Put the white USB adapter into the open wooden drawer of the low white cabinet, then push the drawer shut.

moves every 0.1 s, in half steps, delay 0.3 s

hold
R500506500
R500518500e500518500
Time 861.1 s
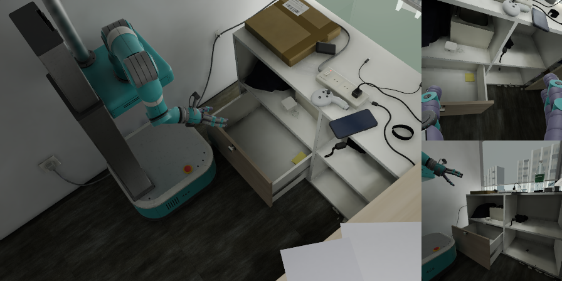C557 R463808478582551525547463420106t500437622i510562623m490562623e419713458

R500530500e500528502
R500530500e498528502
R500516500
hold
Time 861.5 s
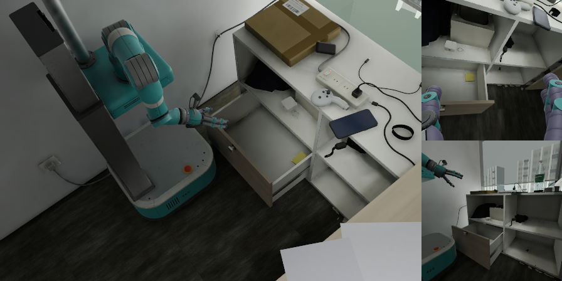C557 R463810478582551525547463420106t500437622i510562623m490562623e419715458

hold
hold
R508496500501496506500
R517490503501492514500
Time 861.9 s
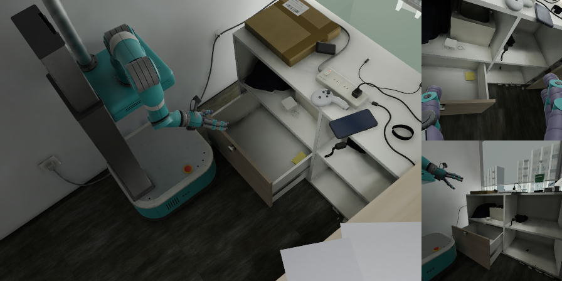C557 R463814478582551525547463420106t500437622i510562623m490562623e419719458

R525482505500490522500
R532476510501490528500
R538470517502490532500
R539466523500494535500
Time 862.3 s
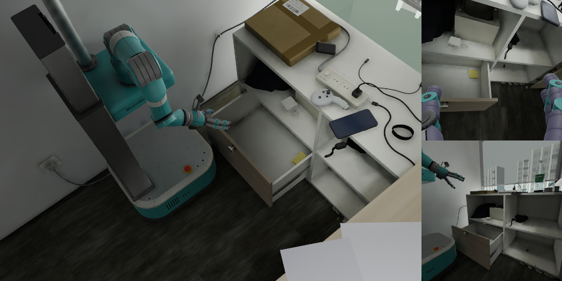C557 R465812478578556528552467421106t500437622i510562623m490562623e421716461

R538462528498498535500
R536462532496502531500
R536464538495504529500
R532468543495506527500
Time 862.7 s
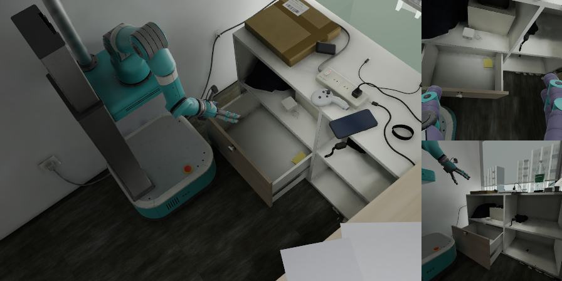C557 R473806483561573532563480425106t500437622i510562623m490562623e427703474

R528470544494508523500
R527470544492510520500
R523472547491512516500
R523474547490512512500
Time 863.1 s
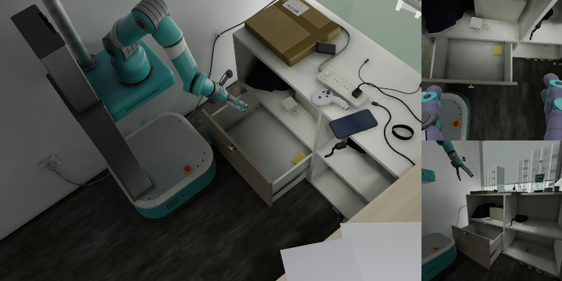C557 R479800490547584528564490424106t500437622i510562623m490562623e430693490

R523476547489512508500
R523478545489512506500
R523480545490512502500
R522480543489512498500
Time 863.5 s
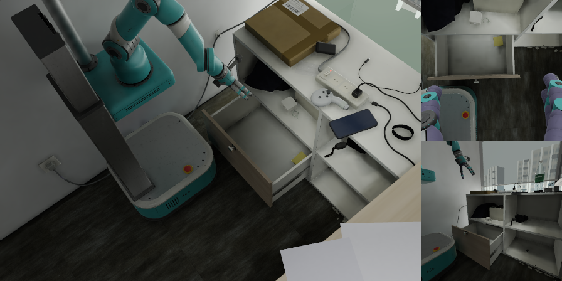C557 R483794499538591518559491420106t500437622i510562623m490562623e430687502

R524482542491512496500
R526482542493512493500
R528482542496510489500
R530482541497508486500
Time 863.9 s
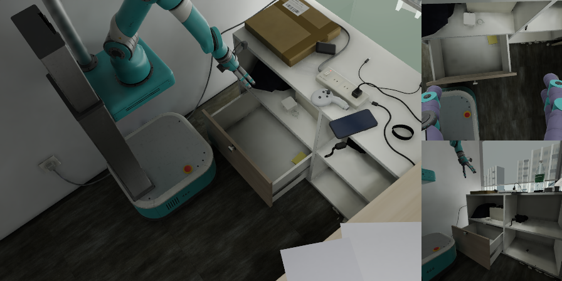C557 R489789509538592506552484416106t500437622i510562623m490562623e429684512

R530484541499508484500
R534484540501506482500
R534484540505504481500
R532484541510502480500
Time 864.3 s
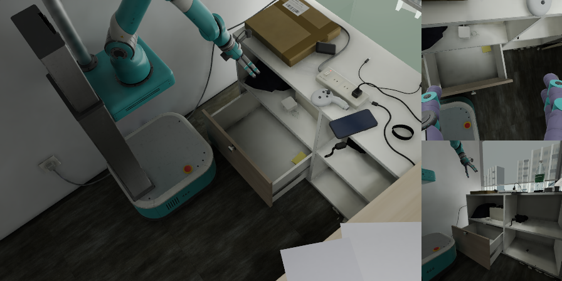C557 R494786518546589501545478414106t500437622i510562623m490562623e428684518

R532484541516498479500
R531484545521494480500
R528484544525492481500
R526486540527492483500
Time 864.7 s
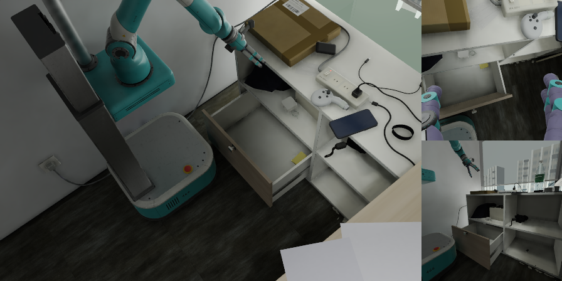C557 R501783526558581503539475412106t500437622i510562623m490562623e429684522

R518486533530490488500
R511486528531488490500
R504490520528490495500
R500494512520492498500
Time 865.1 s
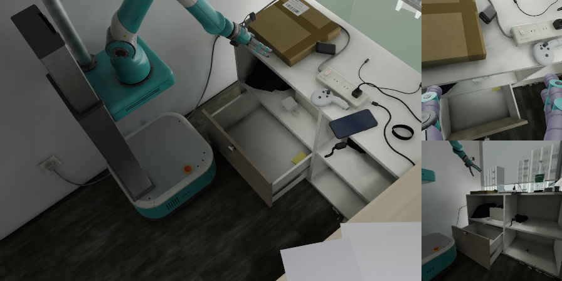C557 R507779535567572520542486410106t500437622i510562623m490562623e431685522

R499496504
R500498502504498499500
R500500500
hold
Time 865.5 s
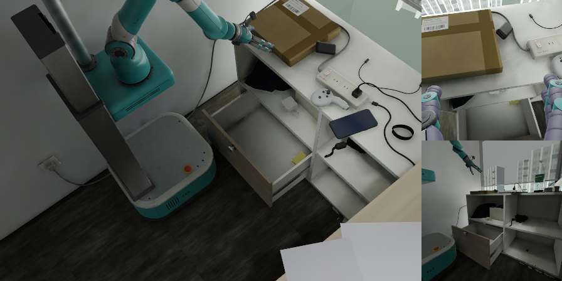C557 R508777539567565536548499412106t500437622i510562623m490562623e432686520

hold
R500502500
R500508500e500508500
R500514500e498516500
R500520500e498524498
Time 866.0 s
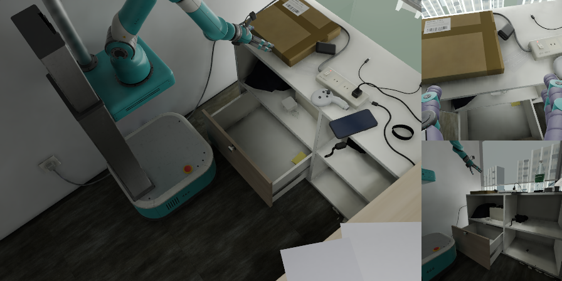C557 R508777539567564537548500412106t500437622i510562623m490562623e433686519

R500526500e498528500
R500534500e500536500
R500542500e500542500
R500546500e502546500
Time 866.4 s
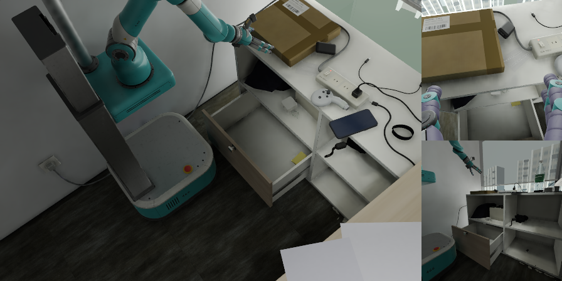C557 R508780540567564537548500412106t500437622i510562623m490562623e432689519

R500552500e506548499
R500552500e506548499
R500548500e504546499
R500542500e500542500
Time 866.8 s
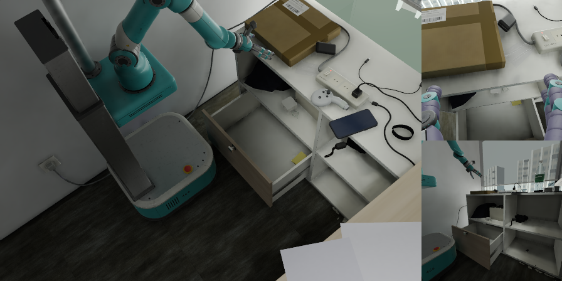C557 R508787539567564537548500412106t500437622i510562623m490562623e433698519

R500544500e502544500
R500544500e502544500
R500540500e500542500
R500540500e500542500
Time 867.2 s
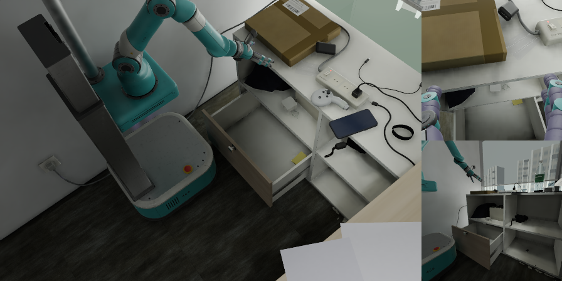C557 R508798539567564537548500412106t500437622i510562623m490562623e434707519

R500540500e500542500
R500540500e498540500
R500542500e500542500
R500542500e500542500
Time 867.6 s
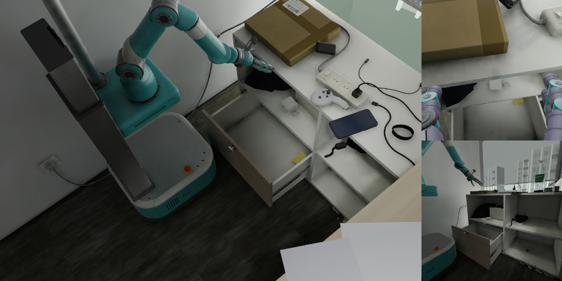C557 R508808539567564537548500412106t500437622i510562623m490562623e434716519

R500542500e500542500
R500540500e498542500
R500544500e500544500
R500544500e500544500
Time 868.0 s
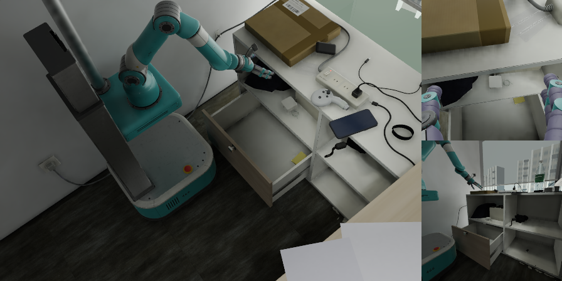C557 R508816539567564537548500412106t500437622i510562623m490562623e434725519

R500542500e500542500
R500540500e500542500
R500540500e500540500
R500540500e500540500
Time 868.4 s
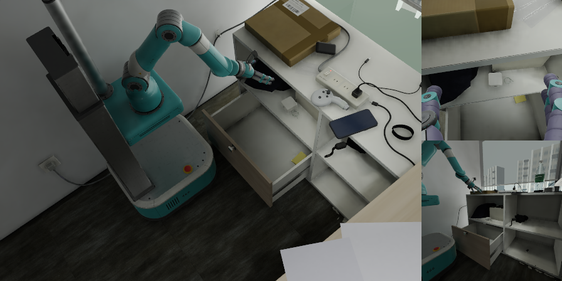C557 R508826539567564537548500412106t500437622i510562623m490562623e434734519

R500540500e500540500
R500540500e500542500
R500544500e500544500
R500546500e502546500
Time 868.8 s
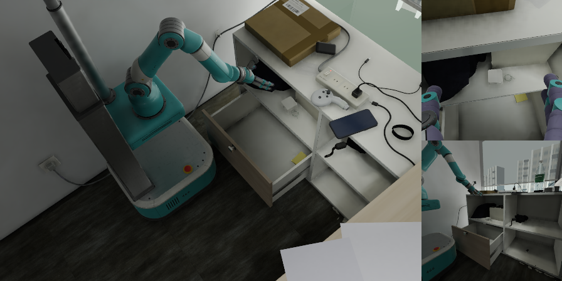C557 R508834539567564537548500412106t500437622i510562623m490562623e434743519

R500542500e500544500
R500542500e500542500
R500544500e500542500
R500544500e500544500
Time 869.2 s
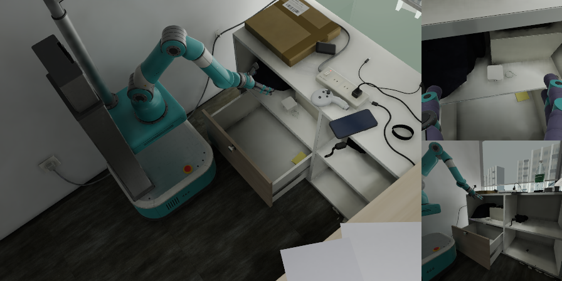C557 R508843539567564537548500412106t500437622i510562623m490562623e434752519

R500542500e498542500
R500542500e500544500
R500542500e500542500
R500542500e500542500
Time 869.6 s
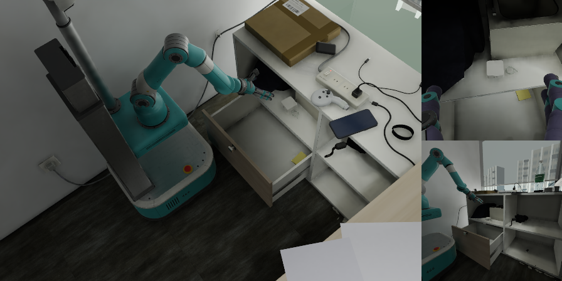C557 R508851539567564537548500412106t500437622i510562623m490562623e434761519

R500542500e500542500
R500542500e500542500
R500540500e500542500
R500540500e500542500
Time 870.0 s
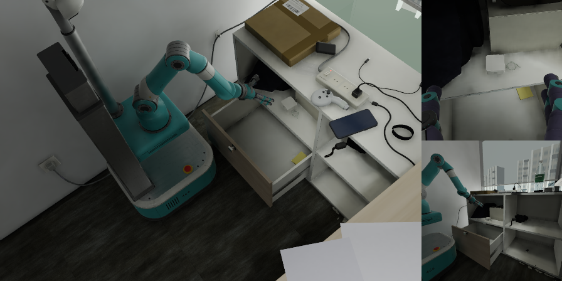C557 R508861539567564537548500412106t500437622i510562623m490562623e434770519

R500540500e498540500
R500536500e496538499
R500528500e492534500
R500520500e494524499
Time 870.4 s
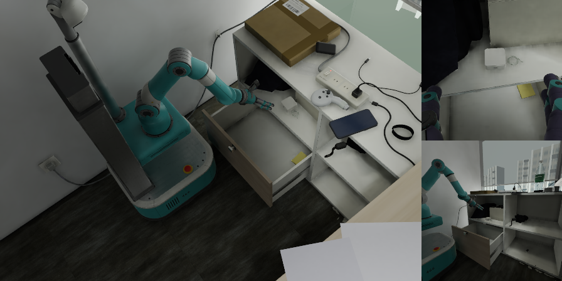C557 R508870539567564537548500412106t500437622i510562623m490562623e433779519

R500512500e498514500
R500508500e502506500
R500504500
hold
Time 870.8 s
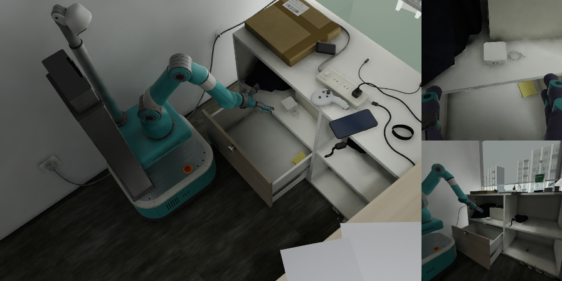C557 R508876539567564537548500412106t500437622i510562623m490562623e432786519

hold
R513510504t500501500i500499500m500499500
R527520511498500502500t500510500i500490500m500490500
R544530518497500505500t500512500i500488500m500488500
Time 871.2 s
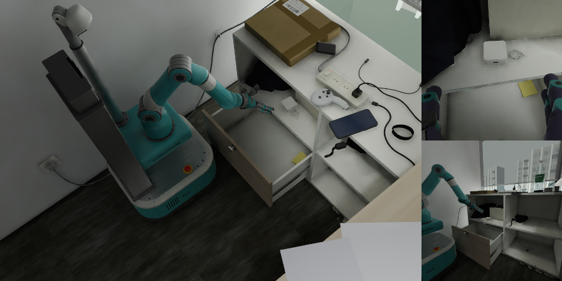C557 R508877539567564537548500412106t500437622i510562623m490562623e432786519

R557538524497500505500t500511499i500489499m500489499
R568550528497500507500t500508499i500497499m500497499
R571556530i500496500m500496500
R564554529498500502500t500507502i500490501m500490501
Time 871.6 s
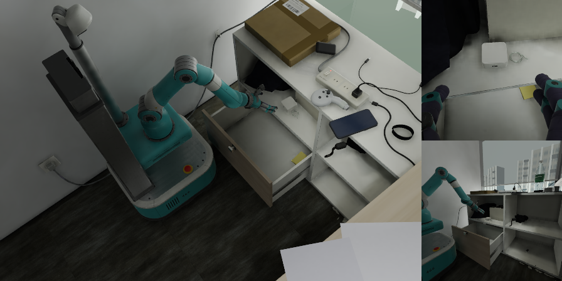C557 R513880542566566536548500412094t500445623i510554624m490554624e437790521

R553548525498498502500t500497500i500497500m500497500
R540536517t500501500i500498500m500498500
R525524512t500519499i500486500m500486500
R514512508t500501500i500502500m500502500
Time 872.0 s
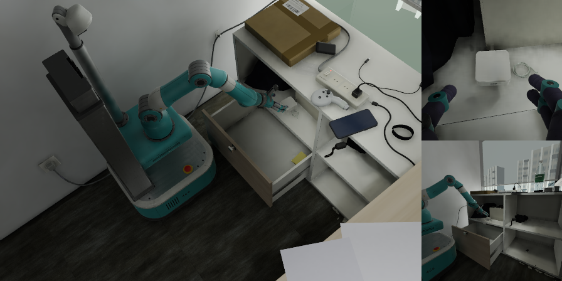C557 R528893549563569535548500413075t500454623i510544624m490544624e448803525

R505504503t500495499
hold
hold
R506510501500502500500t500506500i500497500m500497500
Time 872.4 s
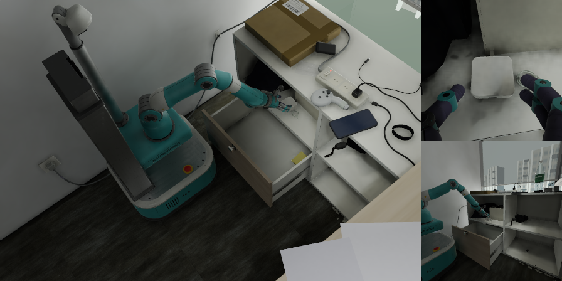C557 R533897551563570535549500413061t500463623i510538624m490538624e453810526

R511522506t500509500
R514530508t500507500
R516532507t500502500i500496500m500496500
R514528508
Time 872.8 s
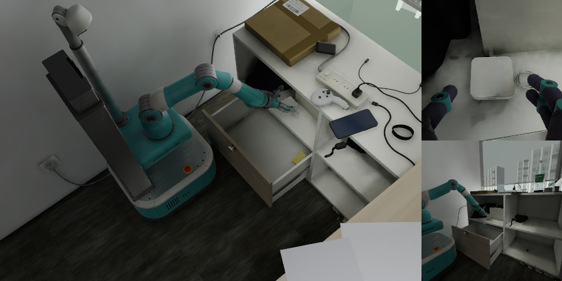C557 R534898551563570535548500412073t500456622i510544624m490544624e453810527

R509520506i500496499m500496499
R507510503t500501500i500496500m500496500
Rt500502500i500495500m500495500
Rt500503500i500495500m500495500
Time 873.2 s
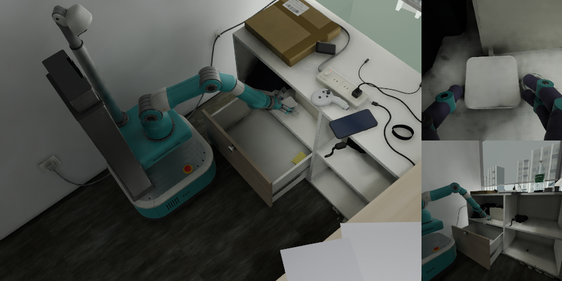C557 R536904553563570535548500412065t500460622i510540624m490540624e456817528

Rt500503500i500495500m500495500
Rt500503500i500495500m500495500
Ri500498500m500498500
Rt500513499i500491499m500491499
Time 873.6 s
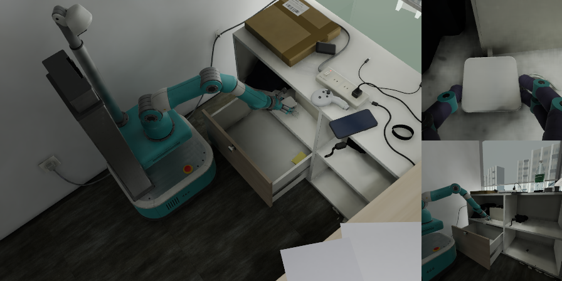C557 R537905553563570535548500412059t500462622i510536623m490535623e457818528

Rt500522496i500485497m500485497
R500498500t500525495i500482497m500482497
R498494498t500525494i500480496m500480496
R493478497t500525494
R484464491500502500500
R463458476500508500500
R440464462500516500500
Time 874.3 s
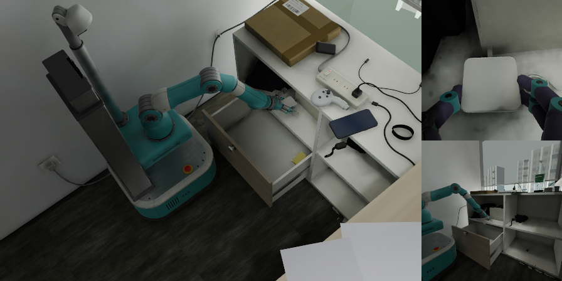C557 R537905553563570535548500412054t500464622i510533623m490533623e456818528

R421480450500522500500
R414496443500524500500
R416504444500524500500
R426506451498522500500
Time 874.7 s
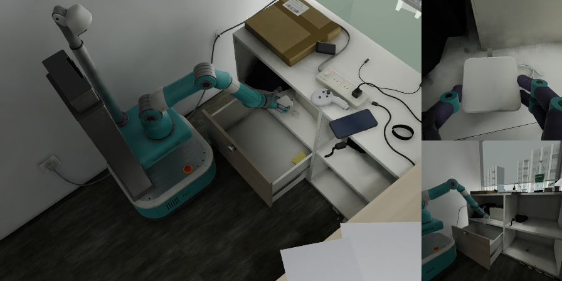C557 R530897548565569531543500410054t500465622i510533623m490533623e451807527

R446504463498516502500
R465502476500510502500
R482502489500506500500
hold
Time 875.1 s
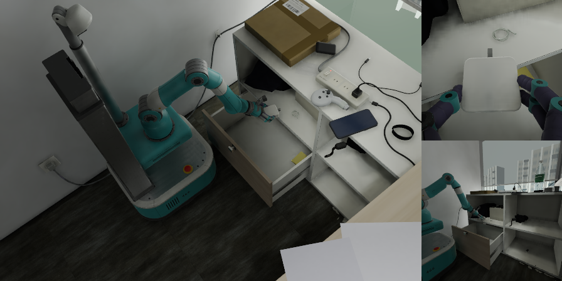C557 R513897537570569520527500404054t500465622i510533623m490533623e445799524

hold
hold
R495516497500506500500
R488536492500512500500
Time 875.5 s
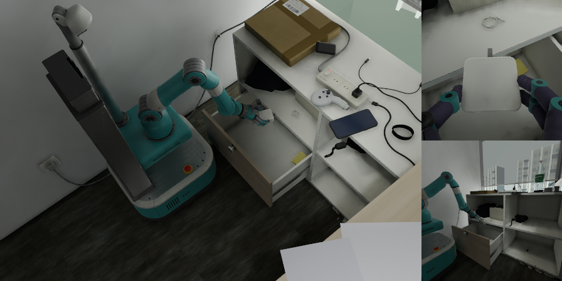C557 R508897533570569516522500403054t500465622i510533623m490533623e444797523

R486564492500522500500
R487584494500530500500
R496600501500534500500
R505608507500536500500
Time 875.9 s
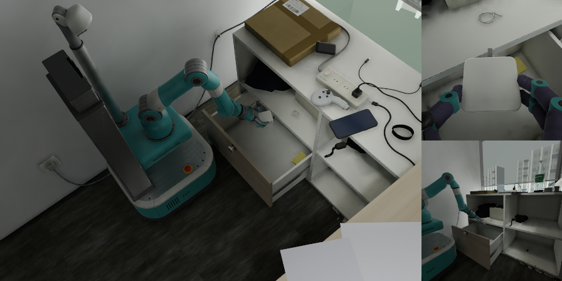C557 R507901532571569513518500402054t500465622i510533623m490533623e446799524

R512612512500536500500
R517612515500536500500
R519610517500534500500
R519610517500532500500
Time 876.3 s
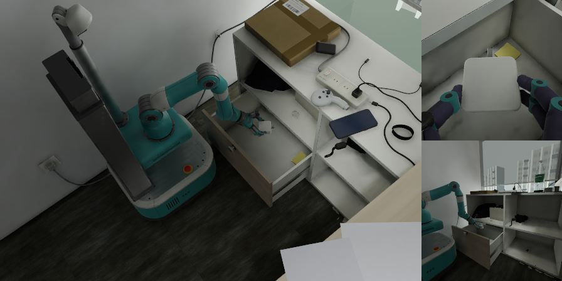C557 R507921532572569497495500400054t500465622i510533623m490533623e455817532

R517612515500528500500
R513612514500522500500
R510606508500514500500
R505598507500508500500
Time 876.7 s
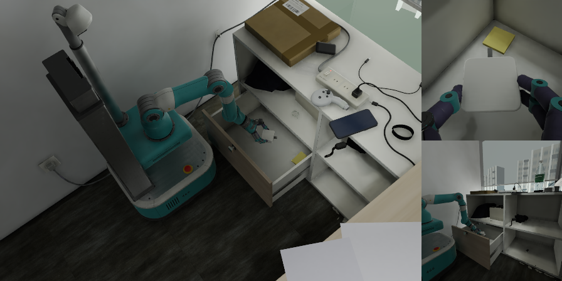C557 R510944535569570479471500404054t500465622i510533623m490533623e459841543

R503578504
R502558502
R502540502
R500528502
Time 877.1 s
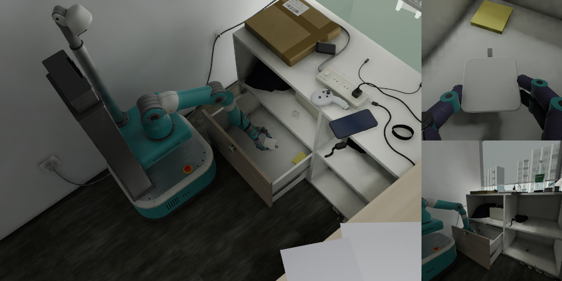C557 R512967536565570470459499409054t500465622i510533623m490533623e455865546

hold
R500504500
hold
hold
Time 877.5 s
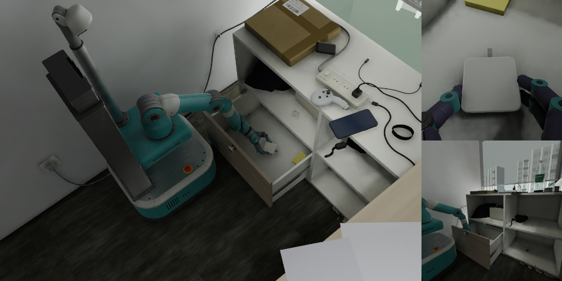C557 R512977536565570470459499409054t500465622i510533623m490533623e452876544

R502500500t500519497i500485498m500485498
R502498500t500506500i500495500m500495500
Rt500499500i500501500m500501500
Rt500498500i500502500m500502500
Rt500497500i500503500m500503500
Rt500496500i500504500m500504500
Rt500490500i500511500m500511500
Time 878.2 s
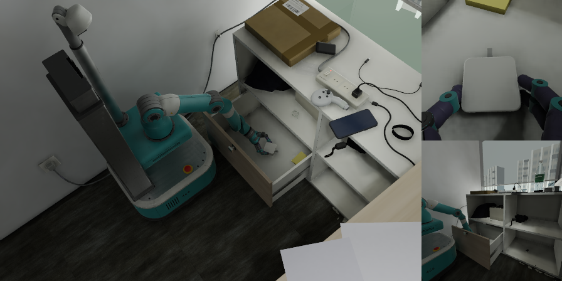C557 R512977536566570471459500409057t500463622i510535623m490535623e452877544

hold
hold
R498484500t500498500
R498466498
R495444497
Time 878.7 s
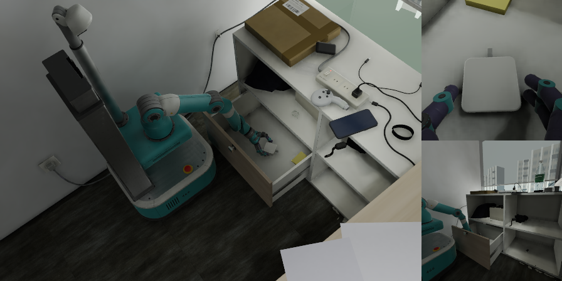C557 R512977536566570471459500409075t500454622i510544624m490544624e452877544

R495428497
R495412495500496500500
R492402491500492500500
R490396488500486500500
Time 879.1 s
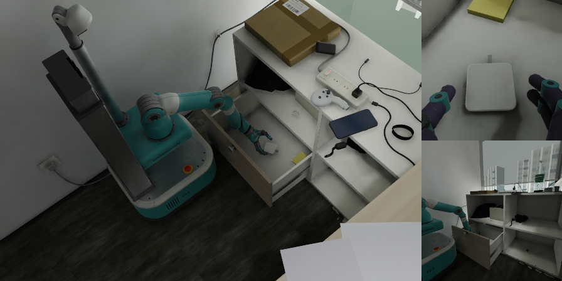C557 R512970536566570471460500409079t500452622i510546623m490546623e454869545

R487396486500482502500
R485396483500476502500
R482396481500470502500
R482398479500466502500
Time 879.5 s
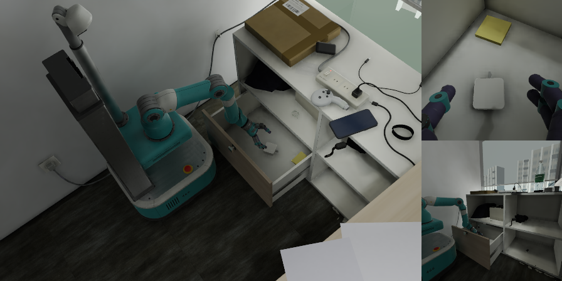C557 R511953535567569474464500407080t500452622i510546623m490546623e459847544

R479400477501466504500
R473406475499466504500
R465414468499464504500
R454426462499464506500
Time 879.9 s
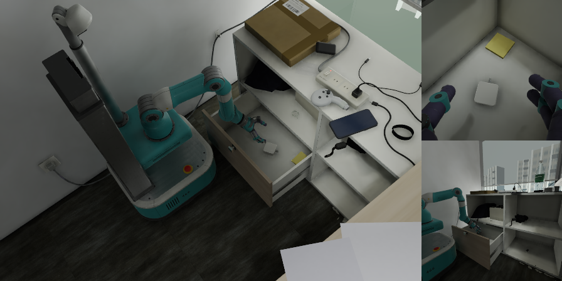C557 R507928531570570490485500401080t500452622i510546623m490546623e457823535

R441440454500466508500
R429458448500468508500
R420472444500468508500
R416486442498470511500
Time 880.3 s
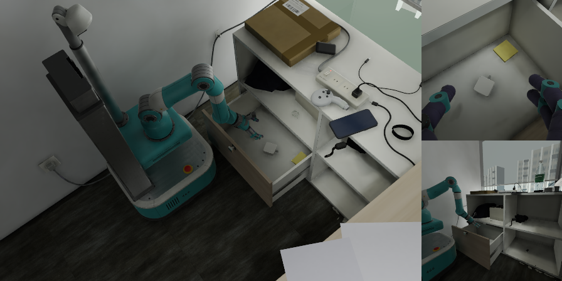C557 R500910525568573507511500401080t500452622i510546623m490546623e449804521

R414498441496472511500
R414508441496474511500
R414518445498476509500
R429544456499480504500
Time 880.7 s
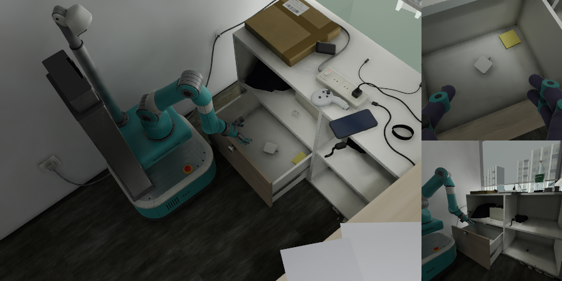C557 R483903514561577521533500406080t500452622i510546623m490546623e439794505

R448570471500484500500
R475580488503490495500
R496572503503496493500
R512550512503498495500
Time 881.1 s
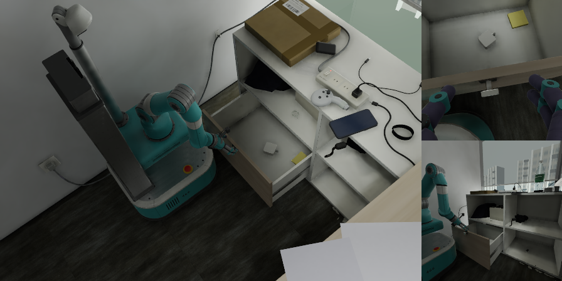C557 R466907503553580529549500413080t500452622i510546623m490546623e433796489

R519526515
R514510510500500498500
hold
hold
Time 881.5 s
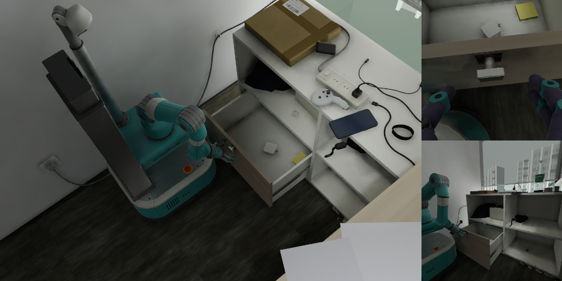C557 R464921503554577534553500415080t500452622i510546623m490546623e439812479

hold
R509500506502500500500
R521500514
R531500523502500498500
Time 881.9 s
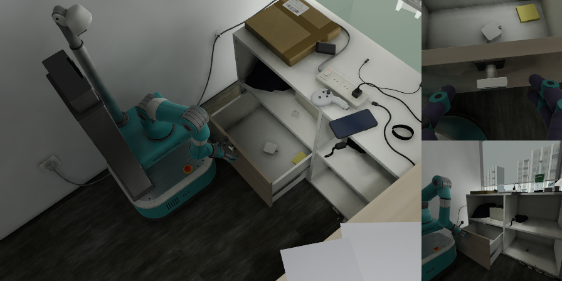C557 R466923504554577534553500415080t500452622i510546623m490546623e441814480

R540498527
R554500537501500496500
R563500543501500496500
R572500550501498496500
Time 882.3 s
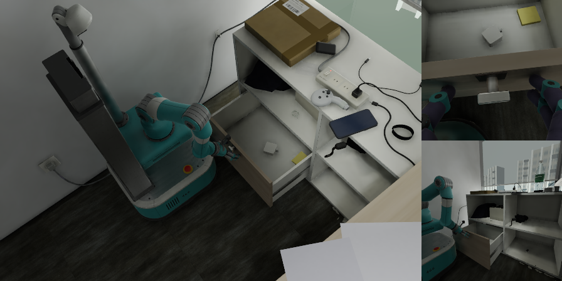C557 R469923507555576534553500415080t500452622i510547623m490546623e444814483

R575500553503498495500
R577500555503500493500
R577500555503500493500
R577500555
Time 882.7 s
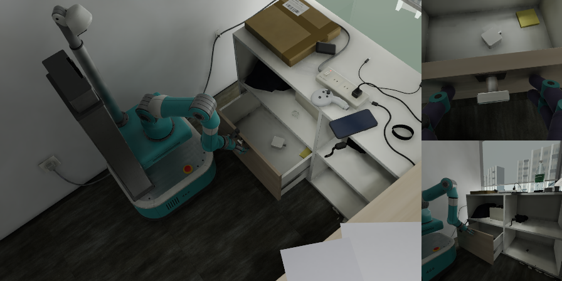C557 R481923515556575535553500415080t500452622i510547623m490546623e450814495

R577500553501500496500
R575498553503500495500
R572498550503500495500
R563500543501500496500
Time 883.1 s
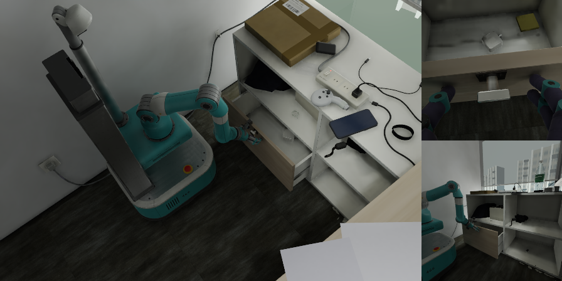C557 R497923527559572537553500415080t500452622i510547623m490546623e455816508

R552500537501500496500t500501500
R540500527i500499500
R530500521502500498500
R521502514
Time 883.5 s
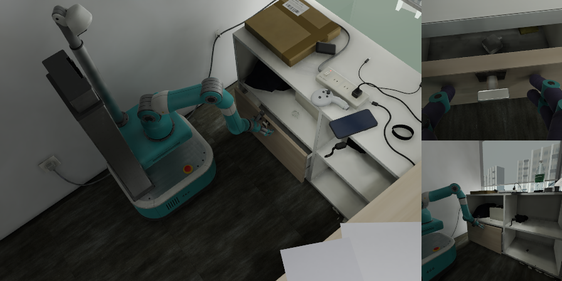C557 R512922538561570538553500415080t500452622i510547623m490546623e458820517

R516500511
hold
R509498504t500499500
hold
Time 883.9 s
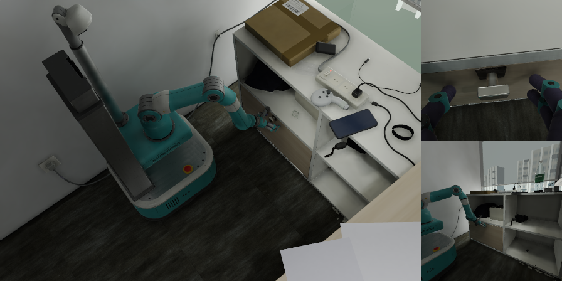C557 R518923543562569539553500415079t500453622i510547623m490546623e459823521

hold
R495498495t500491500i500510500m500509500
R479496484t500483500i500517500m500516500
R455492468i500518499
R441482458i500508499
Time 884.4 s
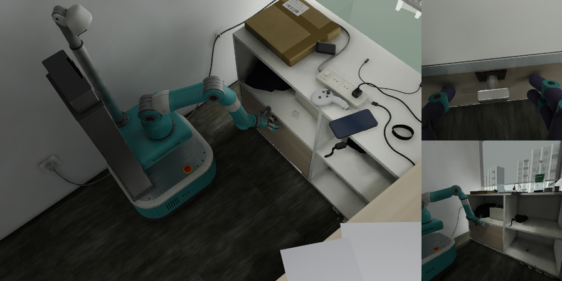C557 R519923543561569538553500415079t500452622i510546623m490546623e459823521

R439474456498500502500t500499500i500501500
R444472462497500505500i500498501
R458476471
R472482481
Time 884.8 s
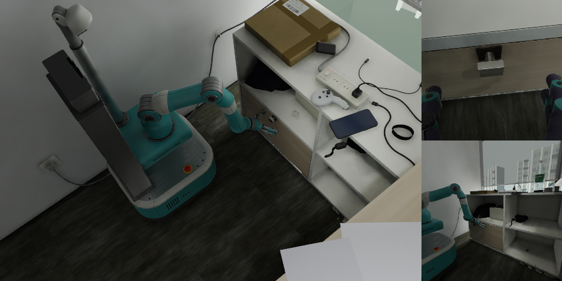C557 R511920537562568539553500415106t500436622i510565622m490562623e457819516

R486490490500500502500
hold
hold
hold
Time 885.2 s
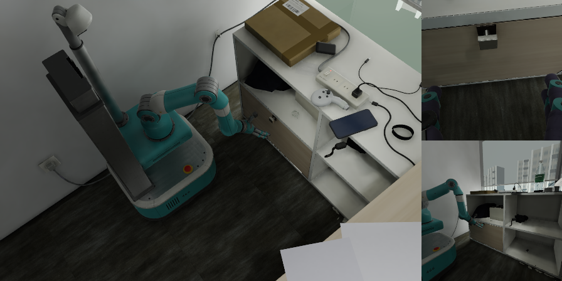C557 R502915531561570537553500415106t500436622i510563623m490562623e453811511

R500500500
hold
hold
hold
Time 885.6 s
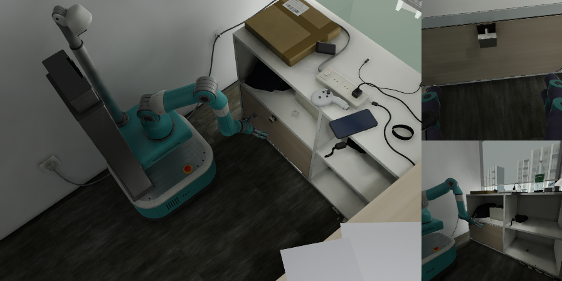C557 R501915530560570538553500415106t500436622i510563623m490562623e453811511

hold
hold
hold
hold
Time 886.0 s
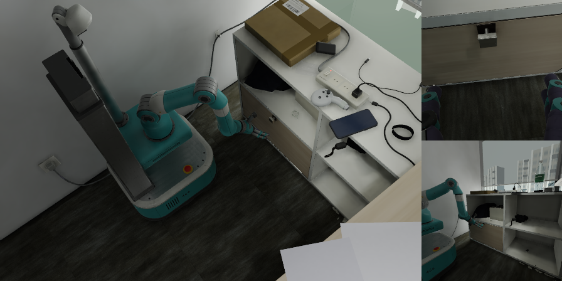C557 R501915530560570538553500415106t500436622i510563623m490562623e453811511

done
